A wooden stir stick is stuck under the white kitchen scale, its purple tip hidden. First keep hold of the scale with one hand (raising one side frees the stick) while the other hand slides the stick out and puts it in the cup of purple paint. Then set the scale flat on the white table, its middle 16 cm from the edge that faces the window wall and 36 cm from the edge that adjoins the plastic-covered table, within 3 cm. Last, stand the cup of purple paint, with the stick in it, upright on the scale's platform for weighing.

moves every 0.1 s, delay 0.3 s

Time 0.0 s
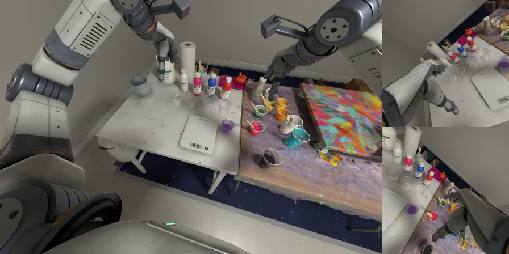C553 R562561339500600500527500596096t515488623i521606624m504606625r487607622l472604602e597541269 L480553355500600500472500404096t515512623i521394624m504394625r487393622l472396602e421541308

hold
Rm500498500
Ri498500500m500481499r500489501l500498501
Ri496500500m500456485r500458494l502476507
Ri495500500m502446462r502437467l506446496
Rm502461457r503451448l507440468
Ri498500500m502484471r502479458l505464455
Rl501490466
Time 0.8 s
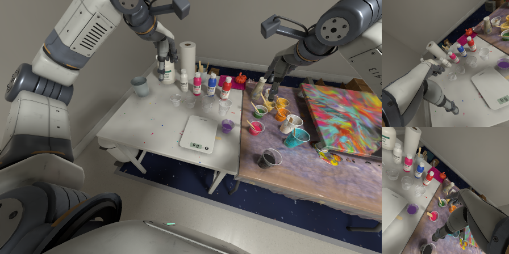C553 R562561339500600500527500596085t515488623i518605624m504570616r487575619l473587608e597541269 L480553355500600500472500404096t515512623i521394624m504394625r487393622l472396602e421541308

Rm500499494l500501485
Rt500501500i500499500m500500495r500501495 Lt500499500i500501500m500501500r500501500l500501500
R499502500t500512501i500489501l501501497 L500503500500498500500t500489501i500512501m500512500r500512500l500509505
R497505500t500515501i500487501 L501507500499496499500t500488501i500514501r500512500l500508504
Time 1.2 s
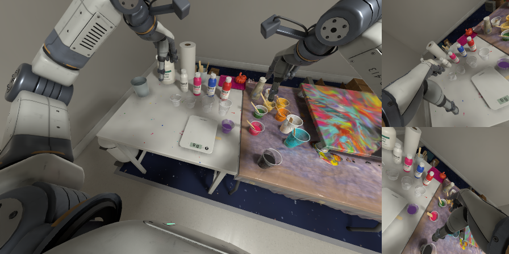C553 R562561339500600500527500596071t515488623i515605624m506544579r490539570l478538564e597541269 L480553355500600500473500404096t515512623i521394624m504394625r487393622l472396602e421541308

R494512501t500513498i500485494l500500499 L502516500497492499500t500486501i500513500m500512500r500512500
R491519502t500511492i500486486 L503524500496488498500t500487500i500512500m500512500r500512500l501511503
R488525503t501512484i501487484 L504530501495484497500t500488500i500512500m500512500r500512500l500513502
R485529503t501510485i501490489 L505532501495483497500t500488500i500512500m500512500r500512500l500512501
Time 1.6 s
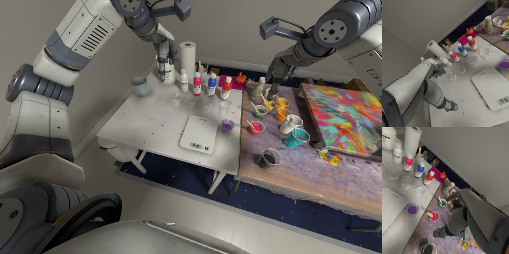C553 R561562339500600500527500596052t515501624i515593625m506544574r490540566l479539560e596543269 L481555355501600499477499403080t515501624i521407625m504405625r488405622l472404607e421542309

R484532503t500511491i500497496 L505533501495483497500t500489500i500512500m500512500r500512500
R483533503t499504496i500497499 L504533500494483497500t500490500i500505500m500512500r500512500l500508499
R483533503t500504499i500497500 L504533500494482497500t500492500i500505500m500505500r500505500l500502499
R483533502t500501499i500497499 L504533500495482497500t500497500i500503500m500504500r500504500l500503500
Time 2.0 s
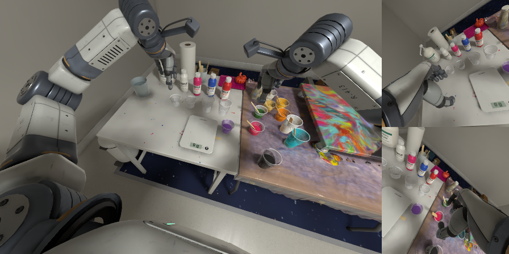C553 R555574340500600500527500596029t517515608i516575608m506544574r490540566l478539560e595548271 L483568355506600492500492400049t515486625i521423625m504420625r488420622l473421610e423548310

R484532503t501507499i501493498m500500497r500500498l501500498 L504532501495482497500t500501500i500501500m500501500l500502500
R483533503t500501500i500498500m500500499r500500499l501500500 L504533501495482497500t500495498i500504499m500504499e507511502
R483533503t501504499i501494499m500500498r500500498l500500499 L504533500495483497500t500499500i500501500m500501500
R484532503t500498500i499503501m500500502r500500501l500500501 L504532500495483497500t500495500i500503500m500501500
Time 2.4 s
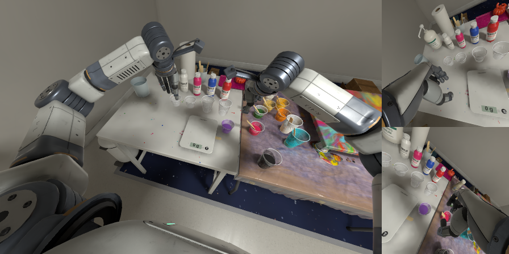C553 R548588341500600500527500596022t516521606i517572607m506544574r490540566l478539559e592555273 L485582355514598487526483405033t515477625i521429625m504429625r488429622l473425609e426554311

R484531503 L504532500494483497500t500492499i500504500m500502500
R484533503t500498501 L504533500494482497500t500501500i500499500m500499500
R484532503 L504532500495482497500
R483532503 L504533500495482497500
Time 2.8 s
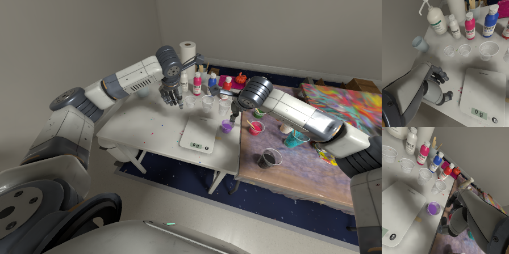C553 R541602343500600500527500596018t517523606i517570607m506544573r490540565l479539559e587561276 L487597355522596483549474417027t515474624i521432625m504431625r488430622l473427609e429560311

R485530503 L503532500495483497500
R486529502 L503531500495483497500
R487526502e485516502 L503528500495482497500
R488523502 L503526500495482497500
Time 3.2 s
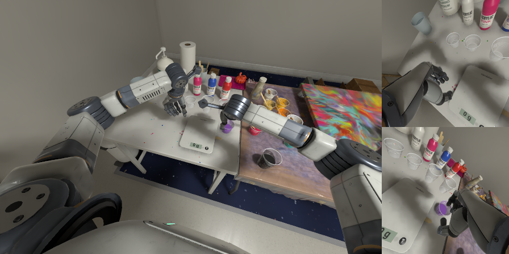C553 R533616344500600500527500596021t517522606i517572607m506544574r490540566l479539559e581568278 L489611356531593482568465435030t515476624i521430625m504430625r488430622l473427609e434567311

R490520502 L503524499495483497500
R492518501 L502522499495484498500
R494513501 L502517500496487498500e507504500
R496508500 L502511500497491498500
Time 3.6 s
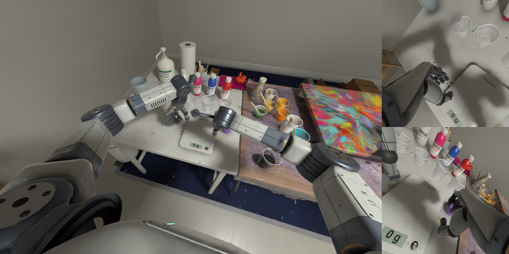C553 R528627345500600500527501596021t517522606i517572607m506544574r490540566l479539559e575573279 L491623356540590484580457458031t515476624i521430625m504430625r488430622l473427609e438572310

R498504500 L501506500499495499500
hold
hold
hold
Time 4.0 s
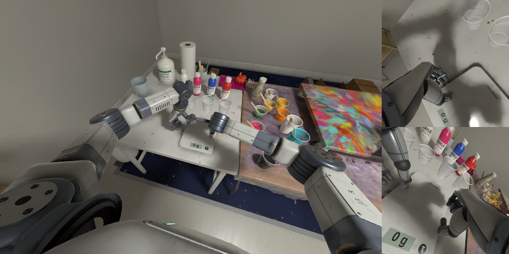C553 R525633345500600500527500596021t517522606i517572607m506544574r490540566l479539559e573575279 L492630356545588487585453475031t515476624i521430625m504430625r488430622l473427609e441574310

R500504501500501499500 L499504501
R499511502 L499511502
R498517502 L500516501
R499518502 L500517501
R500513502 L500514501
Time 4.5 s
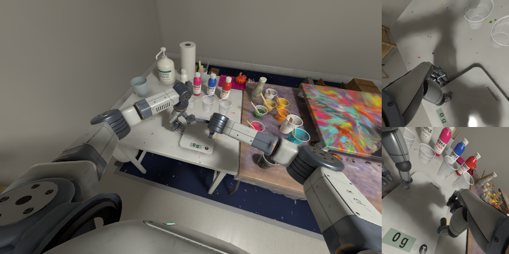C553 R525634345500600500527500596021t517522606i517572607m506544574r490540566l479539559e572576279 L492631356545588487585453476031t515476624i521430625m504430625r488430622l473427609e441575310

R500506501 L500507501
R500503500 L500503500
R500502500
R500502500 L501502499
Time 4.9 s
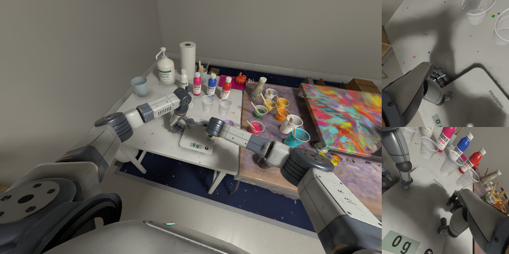C553 R525640346500600500528500596021t517522606i517572607m506544574r490540566l479539559e570578279 L492638356545588487585453476031t515476624i521430625m504430625r488430622l473427609e442577309

R500502500 L502502499
R500502500 L504502498
R500503500 L506502498499500500500i500498501
L508502497
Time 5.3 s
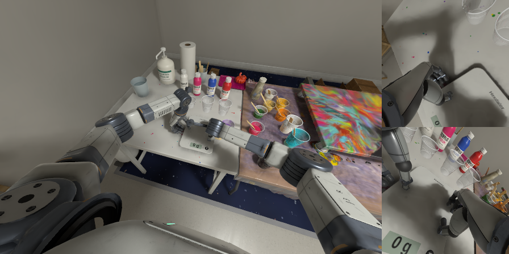C553 R525641346500600500527500596021t517522606i517572607m506544574r490540566l479539559e570578279 L492638357545588488585453476030t515476624i521431625m504430625r488430622l473427609e443577309

R501502500 L508502497
R500502500 L505502498
L503502499
Li500497500
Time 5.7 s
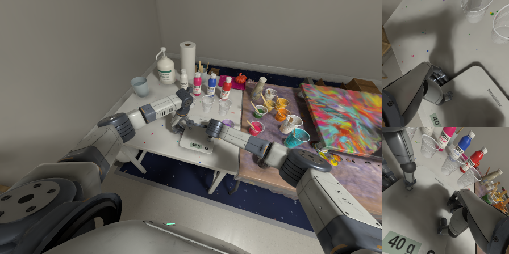C553 R525642346500600500527500596021t517522606i517572607m506544574r490540566l479539559e569579279 L494638356545588487585453476030t515476624i521431625m504430625r488430622l473427609e445577309

R500502500500500500500
Rt500499500i500501501
L500500500500500500500i501497501m500501500r500501500l500501500
L500500500499500496500t500496500i500498500m500505500r500505500l500505500
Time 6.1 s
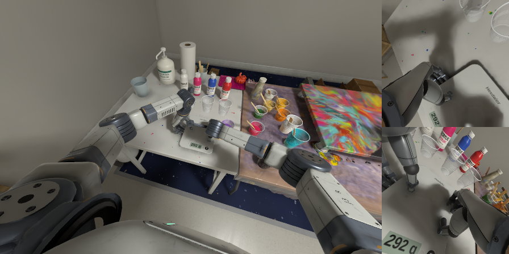C553 R525642346500600500528500596021t517522606i517572607m506544574r490540566l479539559e569579279 L495638356545589487585454476030t515476624i521431625m504430625r488430622l473427609e445577310

L500500500496500489500i500499500
L500499499495500485500t500496500m500499500r500500499l500505500
L501497499495500484500t500497500r500499499l500505500
Ri499502502 L502496499495500483500t500497500i500499500l500505500
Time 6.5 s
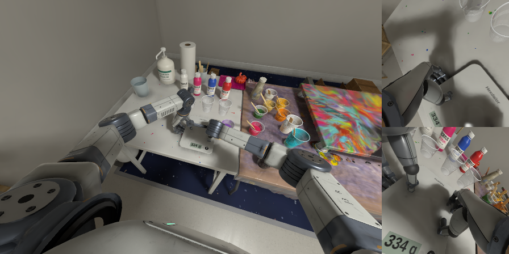C553 R525642346500600500528499596021t517521606i517572607m506544574r490540566l479539559e569579279 L494638356548587487583450477028t515474624i521430625m504431626r487431622l473430609e442577309

L502496500495500483500t500497500l500505500
L502496500496500484500t500497500i500499500r500501500l500505500
L502496500497500486500t500497500r500501500l500505500
L503497500497500489500t500497500r500501500l500505500
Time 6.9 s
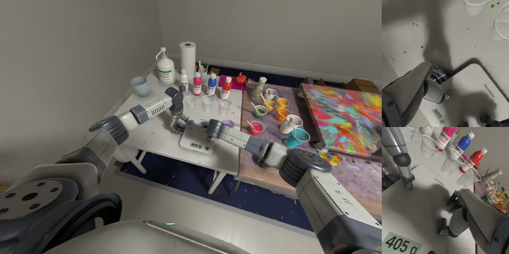C553 R525642346500600501528499596021t517521606i517572607m506544574r490540566l479539559e570579279 L495636355567572481569430481026t515470624i521428625m504429626r487428622l473436609e437579306

L503498500498500493500t500497500l500505500
L503499500499500496500t499497500l500505500
Lt499497500
Lt500497500m500501499
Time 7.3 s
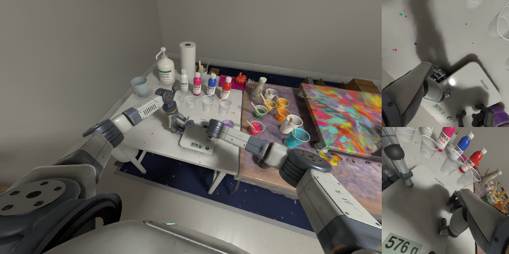C553 R525642346501600501528499596021t517521606i517572607m506544574r490540566l479539559e570579279 L495634355579557477555418484023t516466624i521427625m504428626r487427622l472443609e434580304

Lt500497500
Ri499503502 Lt500497500m500501500
Lt500497500m500500501
L502499500t500497500m500500501
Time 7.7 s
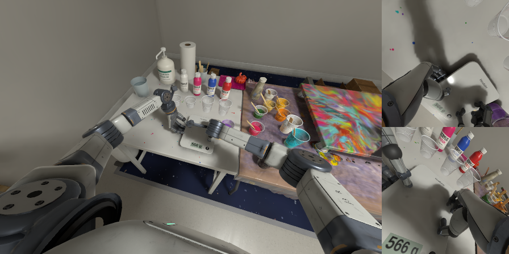C553 R525642346501600501528499596021t517521606i517572607m506544574r490540566l479539559e570579279 L496634355580556477554417485020t515463624i521427625m504427625r487426622l472447609e434580304

L500499500t500497500i500500501m500500499r500502499
L499499500t500501500i500501500m500501500l499495500
L498500501t501495497i500504499m500503499l500483500
Lt501487494i500509498m500506499
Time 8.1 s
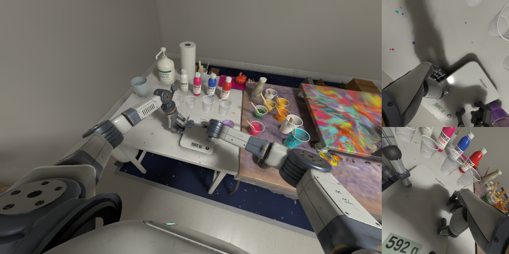C553 R525642346501600501528499596021t517521606i517572608m506544574r490540566l479539559e570579279 L496634355580556477554417485017t515459624i521426625m504427626r487426622l472447609e434580304

Lt502481491i500511497m500507498r501503499
Lt502486494
Lt501494497i499509498
hold
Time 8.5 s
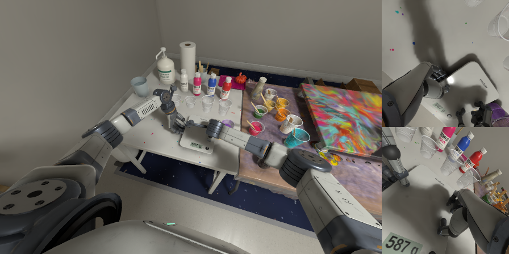C553 R525642346500600501528499596021t517521606i517572608m506544574r490540566l479539559e570579279 L495634355580555477553417485007t516450620i521428625m504428625r487426622l472437609e434580304

R500503499 Lr500502500
hold
Lt501494497
hold
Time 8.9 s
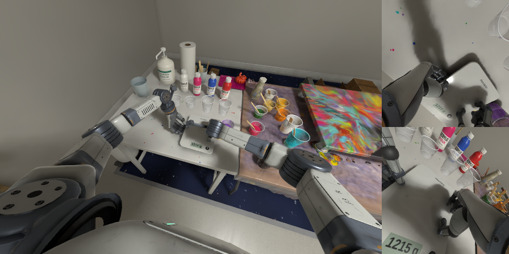C553 R525642346500600501528499596021t517521606i517572608m506544574r490540566l479539559e570579279 L495634355580555477553417485001t516446618i521431625m504429625r488427621l472430609e434580304

R500502499 Lr500502500
R500500499i499503502
R500499500e501494503 L498499501
Re501491505 L495499502r500503499
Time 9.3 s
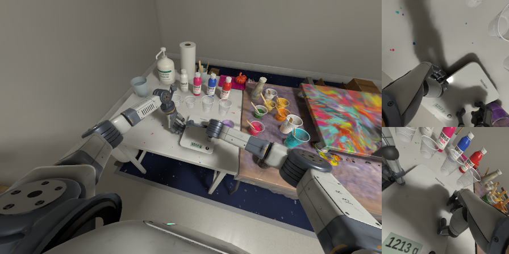C553 R525642346500600501528499596022t517521606i517572608m506544574r490540566l479539559e570579279 L495634355580555477553417485001t516446618i521431625m504429625r488428621l472430609e434580304

Ri500502500 L489500503
R500500500 L483500504t501493497l500501500
Ri500500499 L479500505r500502500
R500499500i500498499 L478499506
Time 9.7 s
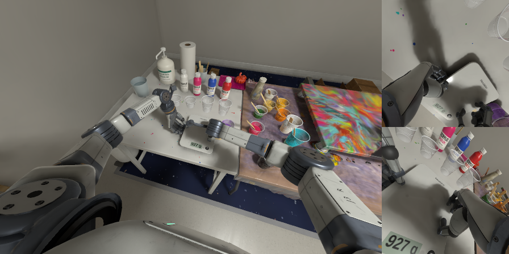C553 R525641346500600500527500596023t517521606i516574609m506544574r490540566l479539559e570576280 L494634356580555477553417484001t516446619i521431625m504430625r487429621l472430609e433580304

R500501500t500501500 L481500505
R500504500i500498500 L487500504
R500508499i500499500 L492500502
R500510499 L496499501
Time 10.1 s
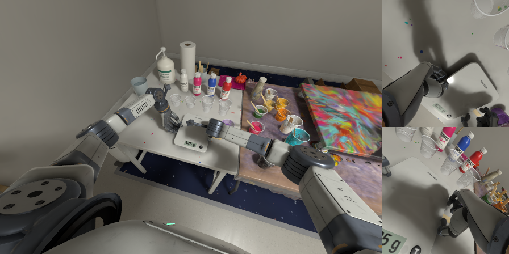C553 R525641346500600500528500596023t517521606i516574608m506544574r490540566l479539559e570576280 L485634358580555477553417485001t516446619i521431625m504430625r487428622l472431609e430579303

R500511499
R500509499
R500506500
hold
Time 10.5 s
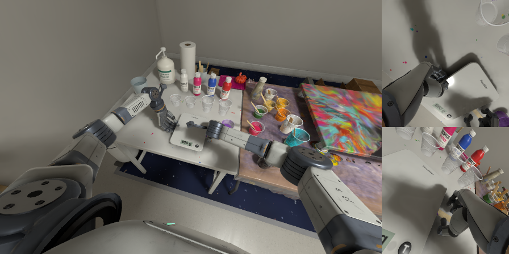C553 R525645346500600500527500596021t517522606i516573608m506544574r490540566l479539559e569578279 L483634359580555477553417484001t516446619i521431625m504430625r487428622l472431609e429578303

hold
Rt500504500i500496500
hold
Ri501496500
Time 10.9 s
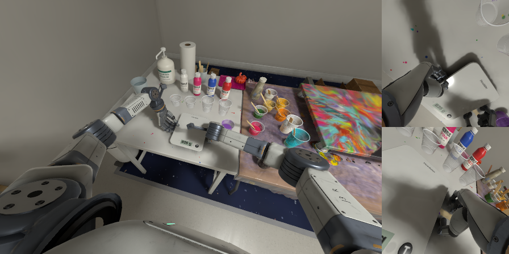C553 R525647346500600500528500596020t517522606i517572607m506544574r490540566l479539559e569578279 L483634359580555477553417484001t516446619i521431625m504430625r487428622l472431609e429578303

Rt501502500i501496501
Rt501502500i501496501
Rt501502500i500496500
Rt500503500i500495500
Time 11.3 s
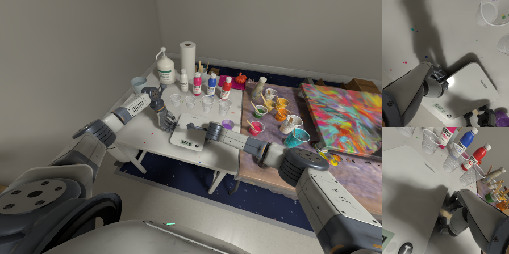C553 R525647346500600500528500596015t517525606i517568607m506544574r490540566l479539559e569578279 L483634359580555477553417484001t516446619i521431625m504430625r487428622l472431609e429578303

Rt500503500 Lt501492496
Rt500503501i500496501
Rt500503501i500496501
Rt500503500i500496500
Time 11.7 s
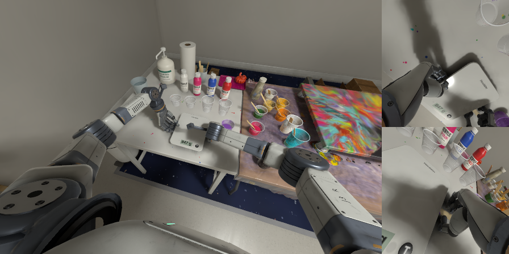C553 R525647346500600500528500596009t517529606i518562607m506544574r490540566l479539559e569578279 L483634359580555477553417484001t516446619i521431625m504430625r487428622l472431609e429578303

Rt500504500i500495500
Rt500500499i500499499
Rt501503498i501496498m500500498r500500499l500500499
Rt501505497i501494497m500500497r500500497l501500497
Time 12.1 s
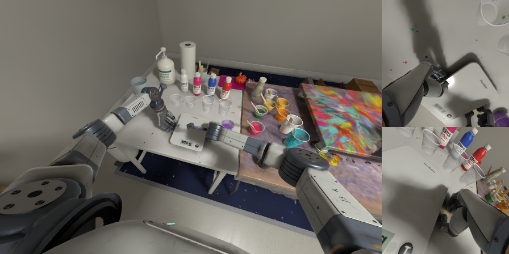C553 R525646346500600500527500596005t517531607i518559608m506544574r490540566l479539559e569578279 L483634359580555477553417484001t516446619i521431625m504429625r487428622l472431609e429579303

Rt501506497m500500497
Rm500500497r500500497l501501497
Rm500500497r500500497
Rm500500497l500500498
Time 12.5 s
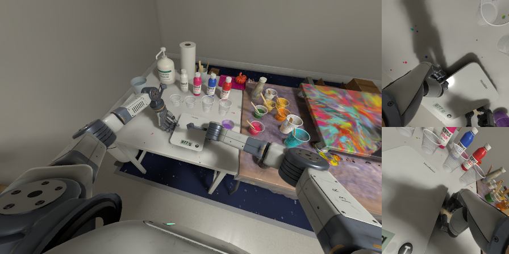C553 R525646346500600500527500596005t518532607i518559608m506544572r490540564l479539557e569578279 L483634359580555477553417484001t516446619i521431625m504429625r487428622l472431609e429578303

Rm500500497r500500497l500500498
hold
R500502499t500505497m500500497r500501497l500501498
R500502496
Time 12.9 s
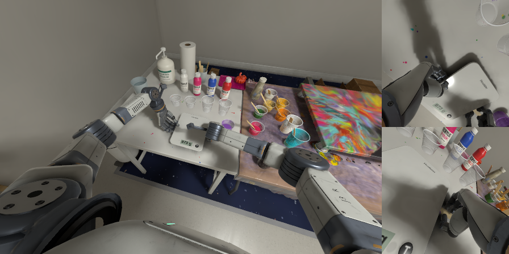C553 R525646346500600500527500596005t518532607i518560608m506544568r490540561l479540555e569578279 L483634359580555477553417484001t516446619i521431625m504429625r487428622l472431609e429578303

R500502492m500500497l500501498
R501502484m500501498r500501499e509498497 L499500501
R503502478e513494497 L498500501
R508502477e517495494 L498499501
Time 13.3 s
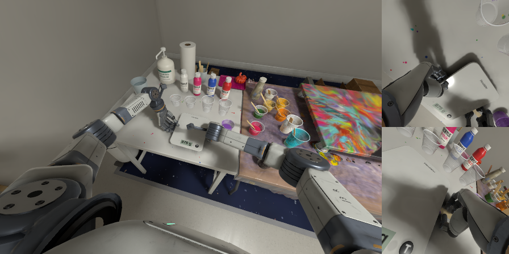C553 R525646345500600500527499596005t518532607i518560608m506544564r490541557l478541552e569579279 L483634359580555477553417484001t516446619i521431625m504429625r487428622l472431609e429578303

R515502481r499501499l500501499 L497499501
R523502485 L497499501
R528502487 L497499501
R528501489
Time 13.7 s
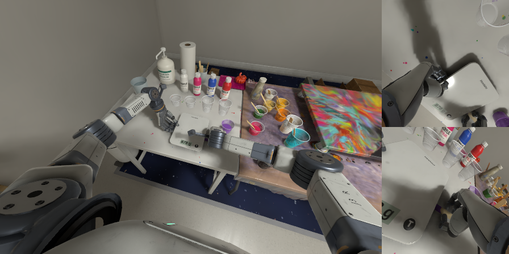C553 R528646336500600501527499596005t518532607i518560608m506545563r490542557l478541551e576577276 L482634359580555477553417485001t516446619i521431625m504429625r487428622l472431609e429578303

R526501490 L498500500
R520501493 L498500500
R513501495
R507498498
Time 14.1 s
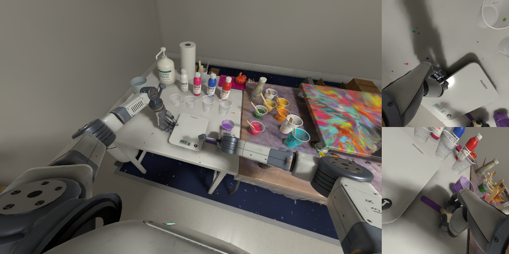C553 R539646331500600500527500596005t518532607i518560608m506545563r490542556l478542550e586575270 L481634359580555477553417484001t516446619i521431625m504429625r487428622l472431609e429578303

R503493499
R500483501500500499500
R501476502500499498500
R502470505500496494500
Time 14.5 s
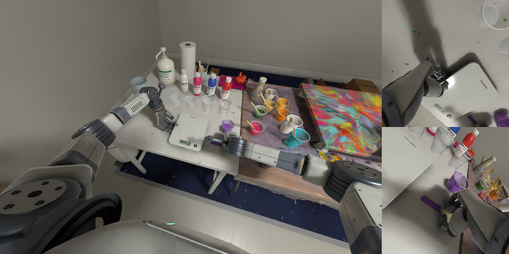C553 R543645330500600500527500596005t518532607i518560608m506545563r490542556l478542550e589573268 L481634359580555477553417485001t516446619i521431625m504429625r487428622l472431609e429578303

R504467508501492489500
R505468511501490486500
R507470513501490486500
R509475515501490485500i501493496r500501500
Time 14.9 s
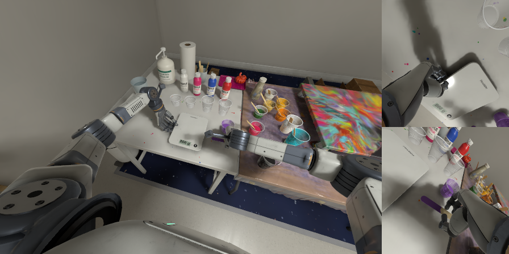C553 R544633332510600501521497598005t518532607i518560608m506545563r490542556l478542550e590567271 L481634359580555477553417485001t516446619i521431625m504429625r487428622l472431609e429578303

R510480516501490485500 Lt501491495i501507498m500504499
R511485518500490485500
R511489518500490485500
R512490519501489485500
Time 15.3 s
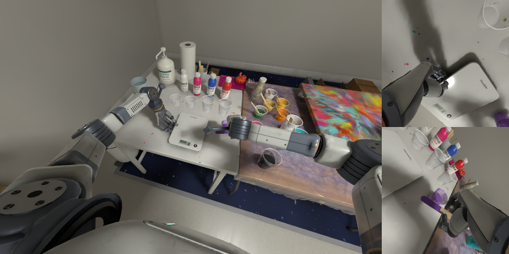C553 R549622339531595506505492600005t518532607i518560608m506545563r490543556l478542550e589559275 L481634359580555477553417484001t516446619i521431625m504429625r487428622l472431609e429578303

R512491518502490486500
R510491518502490486500
R510491517501490485500
R509491517501490485500
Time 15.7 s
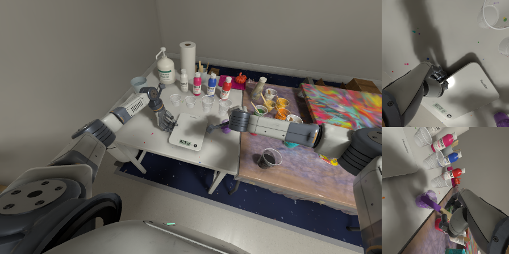C553 R555617347549586513487492599005t518532607i518560608m506545563r490543556l478542550e587554278 L481634359580555477553417485001t516446619i522431625m504429625r487428622l472431609e429578303

R509492517501490486500
R508493516501490486500
R507493514501490487500
R505495510501493490500
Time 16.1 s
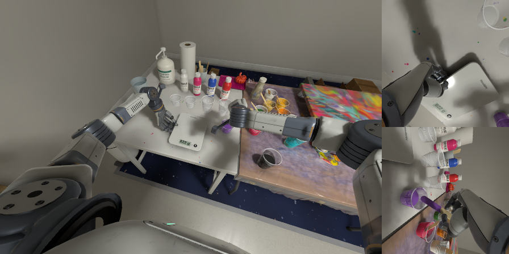C553 R559613355565573523471495596005t518532607i518560608m506545563r490543556l478542550e584551280 L481634359580555477553417485001t516446619i522431625m504429625r487428622l472431609e429578303

R504498507501495494500
R502499503500498497500
R501499501500499499500
hold
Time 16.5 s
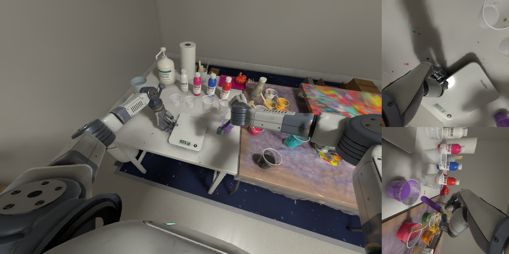C553 R562610360572562532460499592005t518532607i518560608m506545563r490543556l478542550e583550281 L481634359580555477553417485001t516446619i522431625m504429625r487428622l472431609e429578303

hold
R499503499
R497507499
R495513499t499504498
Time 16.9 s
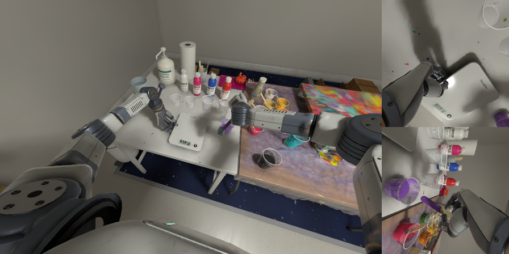C553 R562610361572561532459500591005t518532607i518560608m506545563r490543556l478542550e583549281 L481634359580555477553417485001t516446619i522431625m504429625r487428622l472431609e429578303

R493518498
R492521498
R491522498e488510506
R491521498e485505508
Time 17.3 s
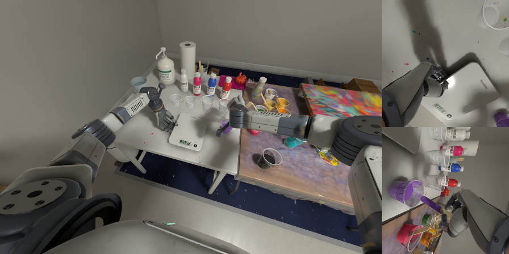C553 R560615360572561532459500591005t517532607i518559608m506545563r490543556l478542550e581553282 L481634359580555477553417485001t516446619i522431625m504429625r487428622l472431609e429578303

R492519498e486503507
R494514498e490502505
R497510499500501500500e493503503
Re497501501
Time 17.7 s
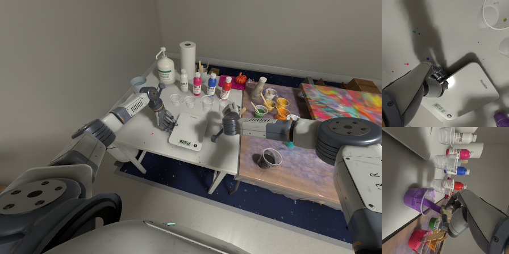C553 R556624359572561532459500591005t517532607i518559608m506545563r490543556l478542550e576555285 L481634359580555477553417484001t516446619i522431625m504429625r487428622l472431609e429578303

R500501499
hold
hold
Rt500504498i501495497
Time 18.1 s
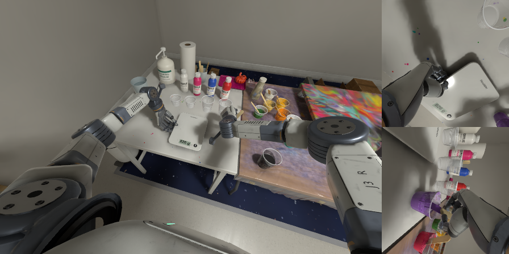C553 R556627359572561532460500592005t517532607i518559608m506545563r490543556l478542550e574556286 L481634359580555477553417484001t516446619i522431625m504429625r487428622l472431609e429578303

Rt500501499i500498499
Rt500499500i500501500
Rt500497500i500504500 L499499500
Rt500494500i499506500
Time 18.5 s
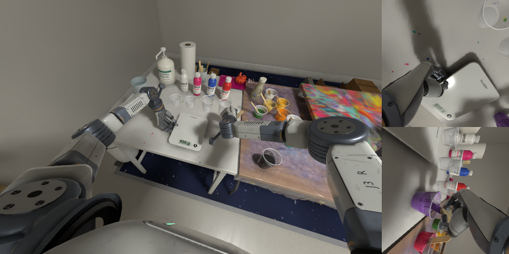C553 R556627359572561532460500592005t517532608i518559608m506545563r490543556l478542550e574556286 L481634359580555477553417484001t516446619i522431625m504429625r487428622l472431609e429578303

Rt499490499i498512500m500499505r500498503l500498504
Rm500498507r500498506l501497504
Rm500499507r500498506l500499504
Rt500499500i500502500m500500506r500500502l501500502
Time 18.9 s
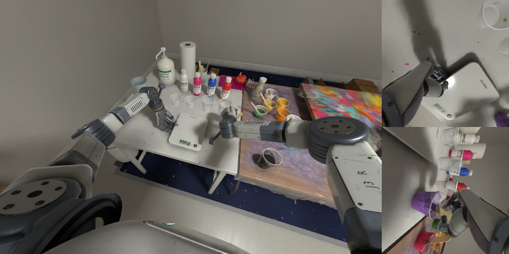C553 R556627359572561532460500592015t517525607i517567608m506544564r490542557l478541551e574556286 L481634359580555477553417484001t516446619i522431625m504429625r487428622l472431609e429578303

Rr500500502l500500502
R499499500500500501500r500499503 L499500501
R498496499499500503500m500500501l500500502 L496500502
R496492498498499506500r500500502 L491499503
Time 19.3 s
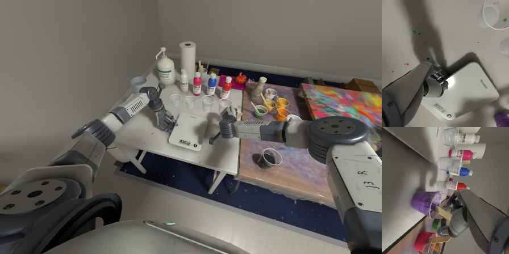C553 R556627359572561532460500592022t516521606i517573608m506543573r490541562l478540556e574556286 L481634359580555477553417485001t516446619i522431625m504429625r487428622l472431609e429578303

R494486497497499510500r500501502l501500502 L483499505
R492482496496499514500 L477499506
R493484497496499517500 L473499507500499501500
R496488498495498518500l500500501 L472500508
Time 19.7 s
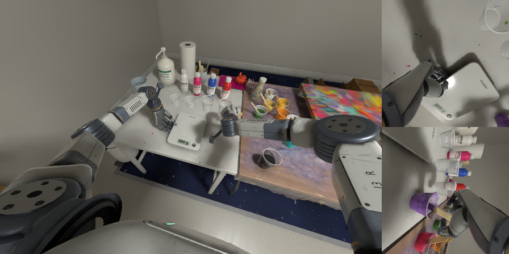C553 R554624358566569530459499591022t516521607i517573608m506543574r490540565l478540558e577553285 L477634361580555477553417485001t516446619i522431625m504429625r487428622l472431609e428578303

R498492499495498518500 L474500508t502491496i499508499m501505499r500504499
R499494499495499518500 L477500507
R499495499495499518500 L480500506
R500495500495498518500 L483500505t502490495i499509498l500501500
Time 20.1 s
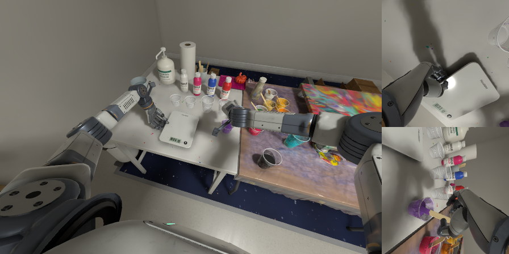C553 R551619357545585526458494591022t516521607i517573608m506543574r490541566l478540559e584548280 L466634364580555478553417485001t516446619i522430625m504429625r487428622l472431609e427576304

R500495499495498518500 L489500504t502489494m500506498l500502500
R500495499495499518500 L493500502
R500496499495499518500
R500496499495498516500
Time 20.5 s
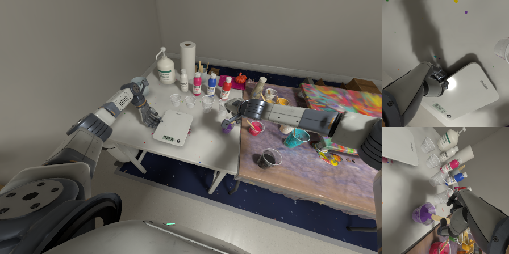C553 R550617356520596520458490590022t516521607i517573608m506543574r490541566l478540559e590546276 L459634366580555478553417485000t517446619i521431625m504430626r487428622l472432609e428574305

R500497500496499512500
R499498500498500508500
R499500499499500504500
hold
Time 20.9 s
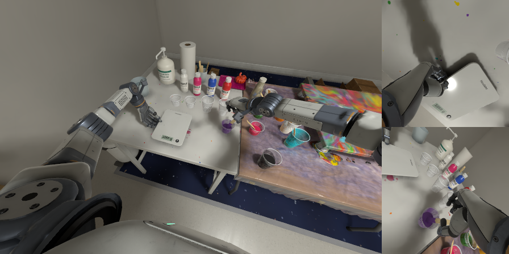C553 R549615356498599514459487590022t516521607i517573608m506543574r490541566l478540559e592544274 L458634366580555478553417485000t516446619i521431625m504430626r487428622l472433609e428574305

R500500500
hold
hold
Rt501499504i500503506m500500505
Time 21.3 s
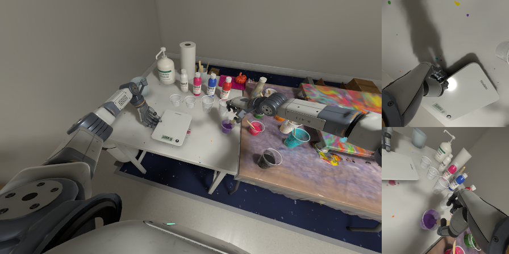C553 R549615356494599513460486591022t516521607i517573608m506543574r490541566l478540559e592545274 L458634366580555478553417485000t516446619i521431625m504430626r487428622l472433609e428574305

Rt502490513i501514515m499502521
Rt501479517i501525516m498522542
Rt499472511i504527508m500555543
Rt500479503i506514501m501553526
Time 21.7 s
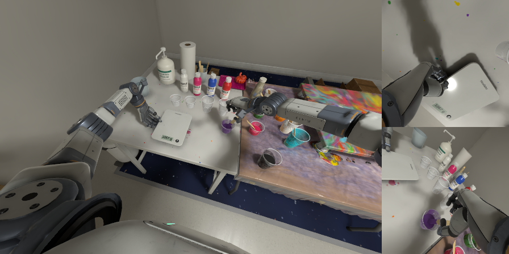C553 R548615356494599513460486591028t517518612i517579616m506543582r490541566l478540559e592545274 L458634366580555478553417485000t516446619i521431625m504430626r487428622l472433609e428574305

Rt498488499i506506499m502538507
Rm501517500
hold
hold
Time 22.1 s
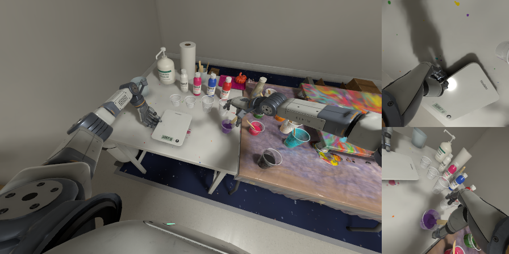C553 R548615356494599513460486591096t517489623i523604625m506599626r490541566l478540559e592545274 L458634366580555478553417485000t516446619i521431625m504430626r487428622l472433609e428574305

R500503500t500505501i500495501m500495499 L500499500500500502500t501492496i500507498m500504499r500503499
R500508500 L501500500501500505500t500497499i500502500m500501500r500501500
R500514500t500507501i500493501m500495500 L503501499502501509500t500501500i500499500m500499500r500499500l500499500
R500519501i500498501m500499501 L504501499503501512500t500503500i500497500m500497500r500497500l500496500e494497498
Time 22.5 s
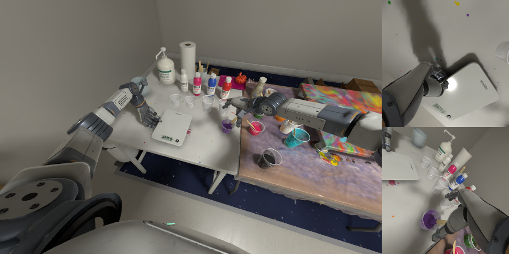C553 R548616356494599513460486591096t515489623i524604625m506605625r490541566l478540559e592545274 L458634366580556478554417485000t516446619i521431625m504430626r487428622l472433609e428574305

R500523501t500508502i500497501m500496501r500500498l501500499 L505502499504500514500t500506501i500496500m500495500r500496500l500494500
R501523501t499502501i500499500m500498500r500500499l501499500 L506502499504500515500t499524504i500494499m500493499r500494499
R500523501t500505501i500497500m500497500r500500499l500500499e494509503 L506503499504500515500t499528504i500495499m500493499r501494499l500498500
R500521501t500508500i500497500m500496500r500500497l500500497 L504503499503500513500t499521503i500496499m500493499
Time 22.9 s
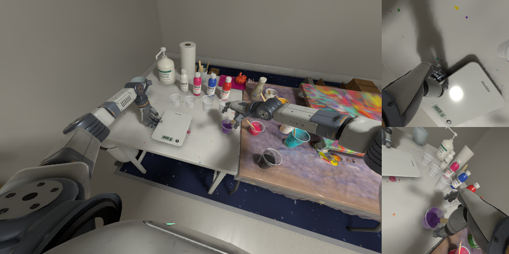C553 R548623356494599513460486591087t516497625i524599626m506600626r490541566l479540559e591550275 L459635366569570480567428481007t516448619i521426626m504427626r487424622l472429609e426573304

R500516501t500509500i500496500m500496500 L503503499502500509500r500501500l501501500
R500510501t500493499i500503500m500501500r500500502l500500502 L502503499501500506500t500503501i500496501r500506500
R501505500t500490499i500503499r500500502l500500502 Lm500496501r500509500
R500502500r500500502 Lr500509500
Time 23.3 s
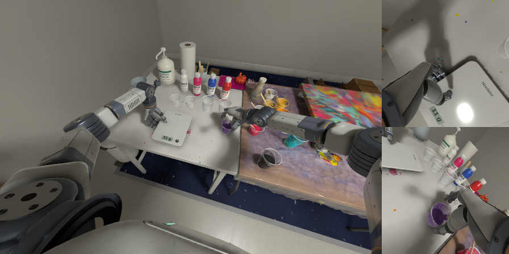C553 R548632356494599513460486591074t515506626i524594626m506595626r490541563l479539556e588554277 L460637366554583484580444478037t515475624i521423624m504422624r488419621l472427609e427573305

Rr500500501l500500501
Lm500498502r500507500
Li500495501r500506499
Lr501506499
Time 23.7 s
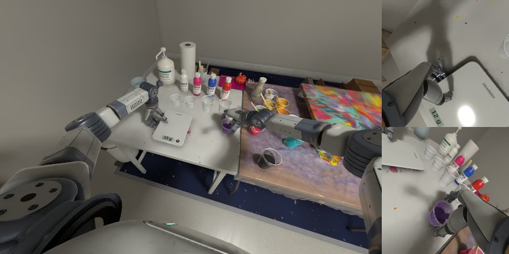C553 R548634356494599513460486591086t515496625i524597625m506598626r490540566l478539559e588555277 L460637366552584485581446477038t515476624i521423625m504421624r487426622l473428609e427573305

Lt500501500r501506499
Li500494500
hold
Lm500498501
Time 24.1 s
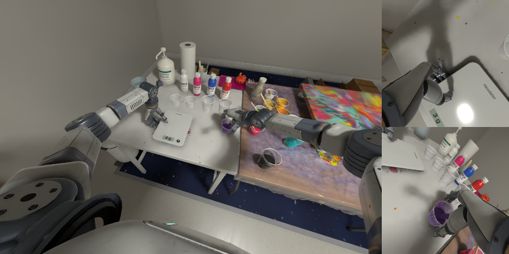C553 R548634356494599513460486591086t515496625i524597625m506598626r490540566l478539559e588555277 L460637366552584485581446477038t515476624i521423626m504422625r488429622l473428609e427573305

Lr500503499
hold
Rt500504500i500495500m500496500 Li500494500r500502499
L499503500
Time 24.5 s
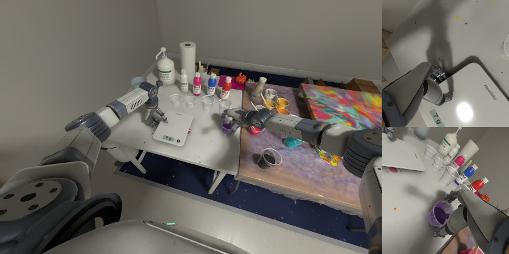C553 R548633356494599513460486591086t515496625i524597625m506598626r490540566l478539559e588555277 L460637366552584485581446477039t515477624i521423625m504422626r488430622l473428609e427573305

Ri500495500m500496500 L497504500
Rt500503500i500495500m500495500 L494504501i500494501r500502499
Rt500503500i500495500 L489504502
Ri500495500m500495500 L485500503i501492501r500502499
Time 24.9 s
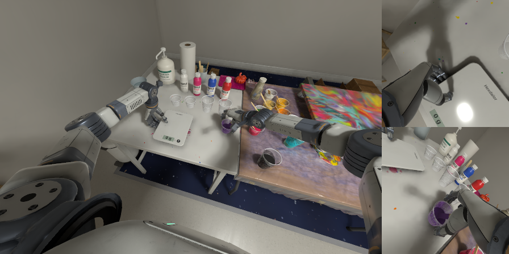C553 R548633356494599513460486591078t515500625i524592625m506594626r490540566l478539559e588555277 L460637366552584485581446477038t515477624i521423625m504423626r488430622l473428609e427573305

Rt500503500i500495500m500495500 L483495503r500499500
Ri500495500m500495500 L482485504m499498500r500498501
Rt500503500i500495500m500495500 L481476505500500500500i500499500m500504499
Rt500503500i500495500m500495500 L481471506i499508500m500508499
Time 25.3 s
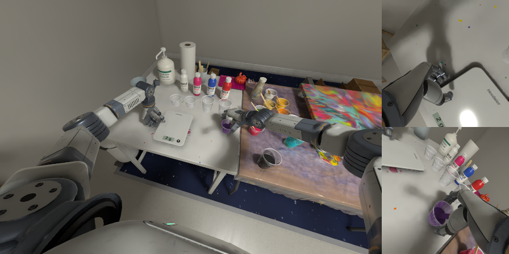C553 R548634356494599513460486591068t515503625i524585625m506588626r490540566l478539559e588555277 L455636367552584485581446477042t515477624i521419626m504420626r488431621l473428609e426572305

Ri500495500m500495500 L481472505i499512499m500509499
Rt500503500i500495500m500495500 L483474505i500511499
Ri500499500m500495500 L485478504
Rt500498500i500501500m500494500 L490485503
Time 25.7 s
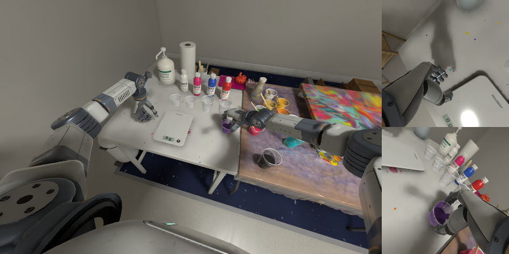C553 R548633356494599513460486591059t515506625i524579625m506581626r490540566l478539559e588555277 L446624370552584485581446477036t515477624i521424626m504427625r488430622l473428609e422567305

Rm500494500 L493491502
Rt500501500i500499500m500499500 L497497501
Rt500508500i500497500m500500499r500500499l501500499
Rt500513499i499495499m500498498r500500497l501500497
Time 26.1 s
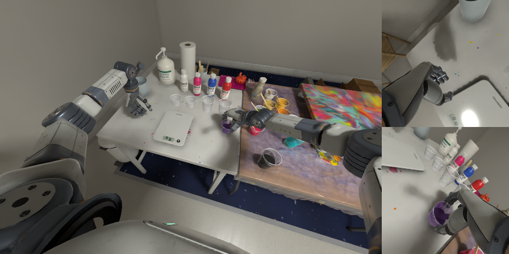C553 R548633356494599513460486591057t515505625i524579625m506575626r490540566l478539559e588555277 L442617371552584485581446477032t515477624i521430625m504430625r488430622l473428609e421564305

Rt500512499i499495499m500495498 L500500500
R500499500t500512499i499493499m500493498r500500497l501500497
R500495500i500492500m500492499r500500497
R499489500m500493499r500500497l500500498
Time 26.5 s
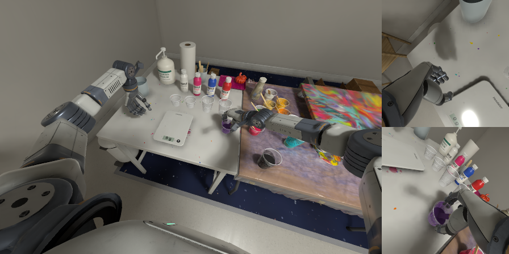C553 R548634356494599513460486591053t515509624i523578625m506576625r490540564l479539557e588555277 L441617371552584485581446477032t515477624i521430625m504430625r488430622l473428609e421564305

R498481500r500500497l500500498
R494476501
R486477502500499500500t501513500i499495499r500501497l500501498
R476483502
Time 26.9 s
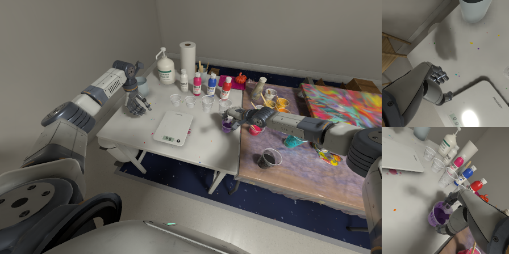C553 R548629356494599513460486591052t515508624i524576626m506574625r490540560l479539554e589552276 L441617371552584485581446477032t515477624i521430625m504430625r488430622l473428609e421564305

R465491503500498500500
R457496505r500501498l500501499
R452499505500498500500
R452500505
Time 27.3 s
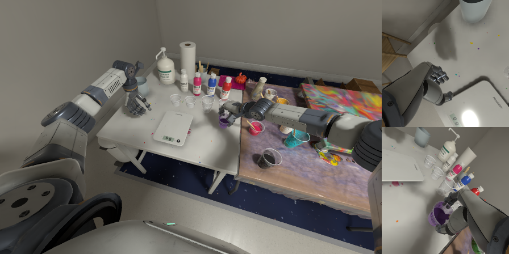C553 R538622357494599513458486590052t515508625i524576625m506574625r490541558l479540552e586549279 L441617371552584485581446477032t515477624i521430625m504430625r488430622l473428609e421564305

R451500506500498500500r499501499l500501499
R452500505
R452499505500498500500
R451500505
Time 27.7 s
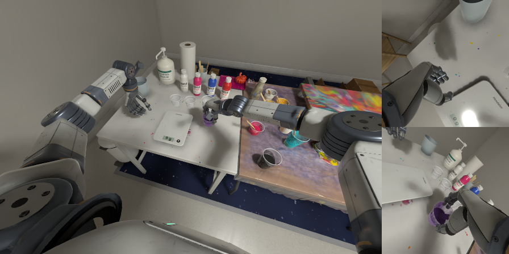C553 R517621360494599512456486589052t515509625i524576625m506574625r490542556l478542551e574551286 L441617371552584485581446477032t515477624i521430625m504430625r488430622l473428609e421564305

R451500506501498500500e461511508
R453500505501498500500e462518504
R456501504501498501500e463520501
R462503504e464519498
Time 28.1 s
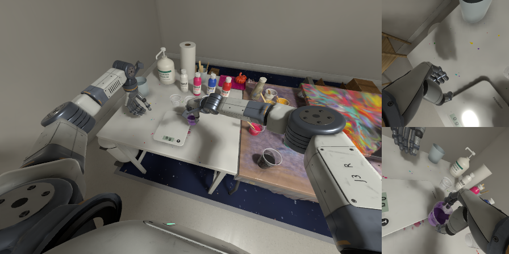C553 R496621362494599512454486588052t515509625i524576625m506574625r490542556l478542551e558555291 L441617371552584485581446477032t515477624i521430625m504430625r488430622l473428609e421564305

R475508503500499500500e470517496
R486513502e479516494
R493514501
R495513501
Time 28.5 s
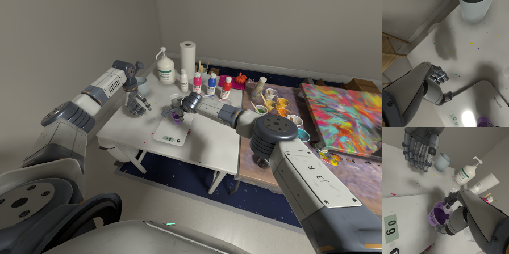C553 R480623364493599512452486586052t515509625i524576625m506574625r490542556l478542551e542563291 L441617371552584485581446477032t515477624i521430625m504430625r488430622l473428609e421563305

R497510501
R498506500
R499502500
Rt502512499i500494499m500495499r500501500
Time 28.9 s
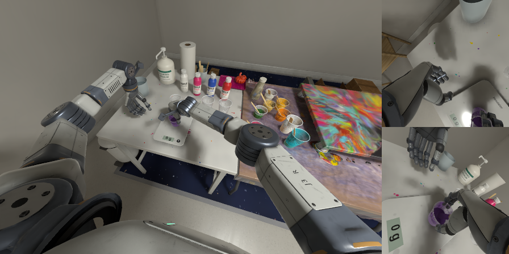C553 R477628364493599512452486586052t515509625i524576625m506574625r490542556l478542551e537567289 L441617371552584485581446477032t515477624i521430625m504430625r488430622l473428609e421564305

L500500500
hold
Rt501509500i499496500m500496500
Rt500502500i500499500m500499500
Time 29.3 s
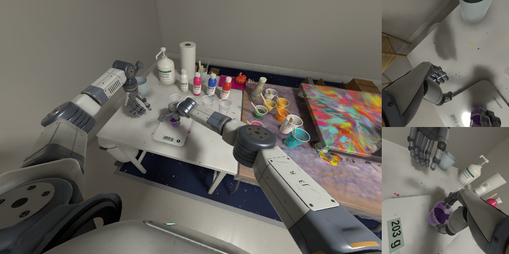C553 R477629364493599512452486586051t515509625i524576625m506574625r490543556l478542551e536567289 L441617371552584485581446477032t515477624i521430625m504430625r488430622l473428609e421564305

Rt500499500i500501500m500501500
R500501500t500497500i500503500m500503500
Rt500495500i500506500m500507500r500499500
Rt500485499i500518499m500521499r500500503l500499501
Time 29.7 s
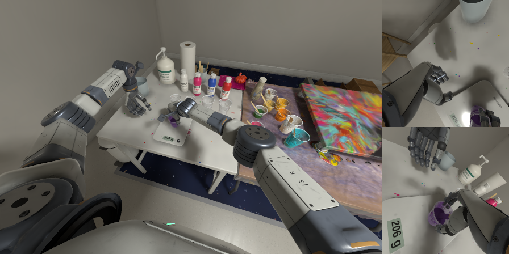C553 R477629364493599512452486586054t515507624i524577625m506575626r490543556l478542551e536567289 L441617371552584485581446477032t515477624i521430625m504430625r488430622l473428609e421564305

Rt500490500i500515500m500517500r500498506l501498505
Rt500497500r500499504l501497505
Rm500502500r500498505l501499505
Rr500499505l500499504
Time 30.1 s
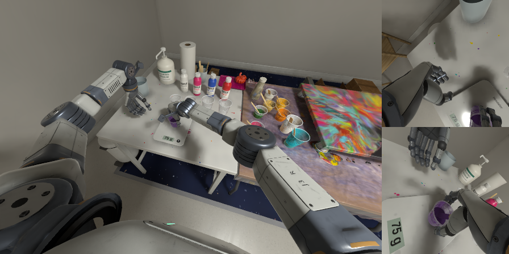C553 R477629364493599512452486586083t515495624i524593625m506593626r490542559l478541553e536567289 L441617371552584485581446477032t515477624i521430625m504430625r488430622l473428609e421564305

R500499500r500499503l500500503
R500495500r500500502
R500489500
R500480500r500500501l501500501
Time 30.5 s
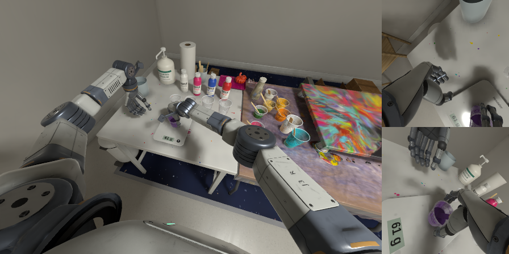C553 R477629364493599512452486586083t515497624i524595625m506595626r490540564l478539558e536567289 L441617371552584485581446477032t515477624i521430625m504430625r488430622l473428609e421564305

R500473500
R501469500
R503467499
R510467498
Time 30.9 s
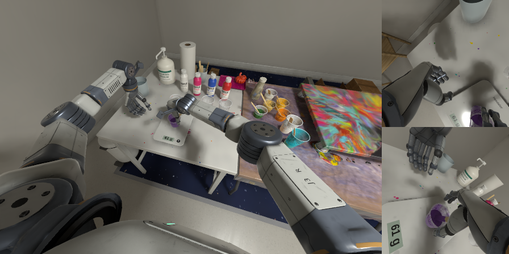C553 R477621364493599512452486586083t515497624i524595625m506595626r490540566l479539560e540563290 L441617371552584485581446477032t515477624i521430625m504430625r488430622l473428609e421564305

R518468497
R526471496
R528474496
R522481497
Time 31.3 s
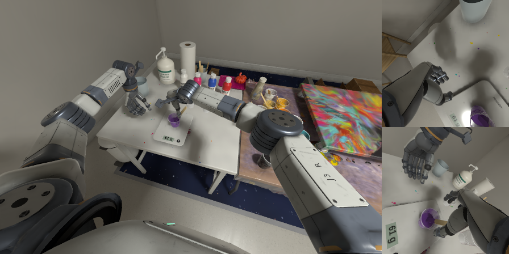C553 R481607363493599513452486586083t515497624i524595625m506595626r490540566l479539560e548555292 L441617371552584485581446477032t515477624i521430625m504430625r488430622l473428609e421564305

R513490498
R506495499
hold
hold
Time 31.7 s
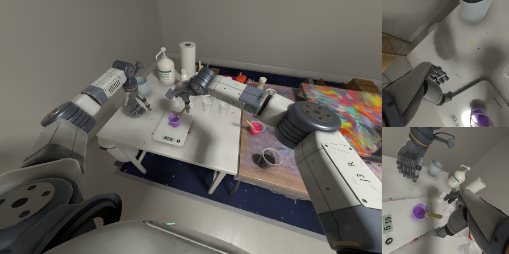C553 R491598362493599513452486586083t515497624i524595625m506595626r490540566l479539560e558551292 L441617371552584485581446477032t515477624i521430625m504430625r488430622l473428609e420564305

hold
hold
hold
hold
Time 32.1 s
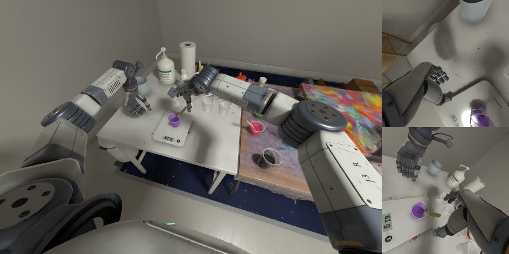C553 R491598362493599512452486586083t515497624i524595625m506595626r490540566l479539560e559551291 L441617371552584485581446477032t515477624i521430625m504430625r488430622l473428609e421564305

hold
hold
hold
hold
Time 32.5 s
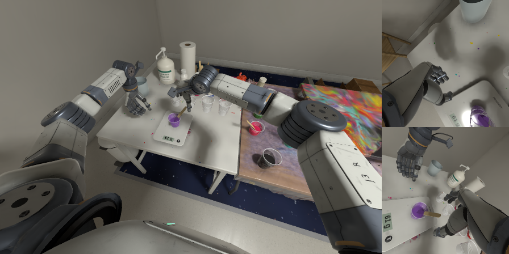C553 R491598362493599512452486586083t515497624i524595625m506595626r490540566l479539560e559551291 L441617371552584485581446477032t515477624i521430625m504430625r488430622l473428609e421564305

hold
hold
hold
hold
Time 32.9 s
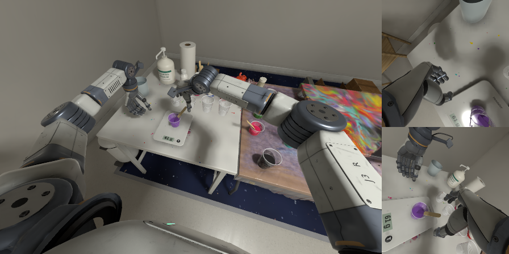C553 R491598362493599512452486586083t515497624i524595625m506595626r490540566l479539560e559551291 L441617371552584485581446477032t515477624i521430625m504430625r488430622l473428609e421564305

hold
hold
hold
hold
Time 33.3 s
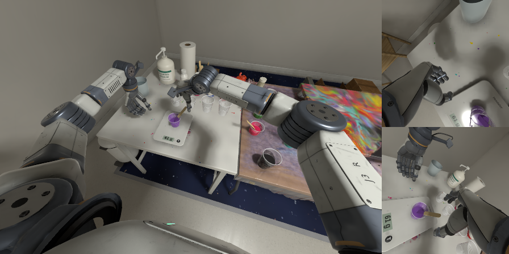C553 R491598362493599512452486586083t515497624i524595625m506595626r490540566l479539560e559551291 L441617371552584485581446477032t515477624i521430625m504430625r488430622l473428609e421564305

done
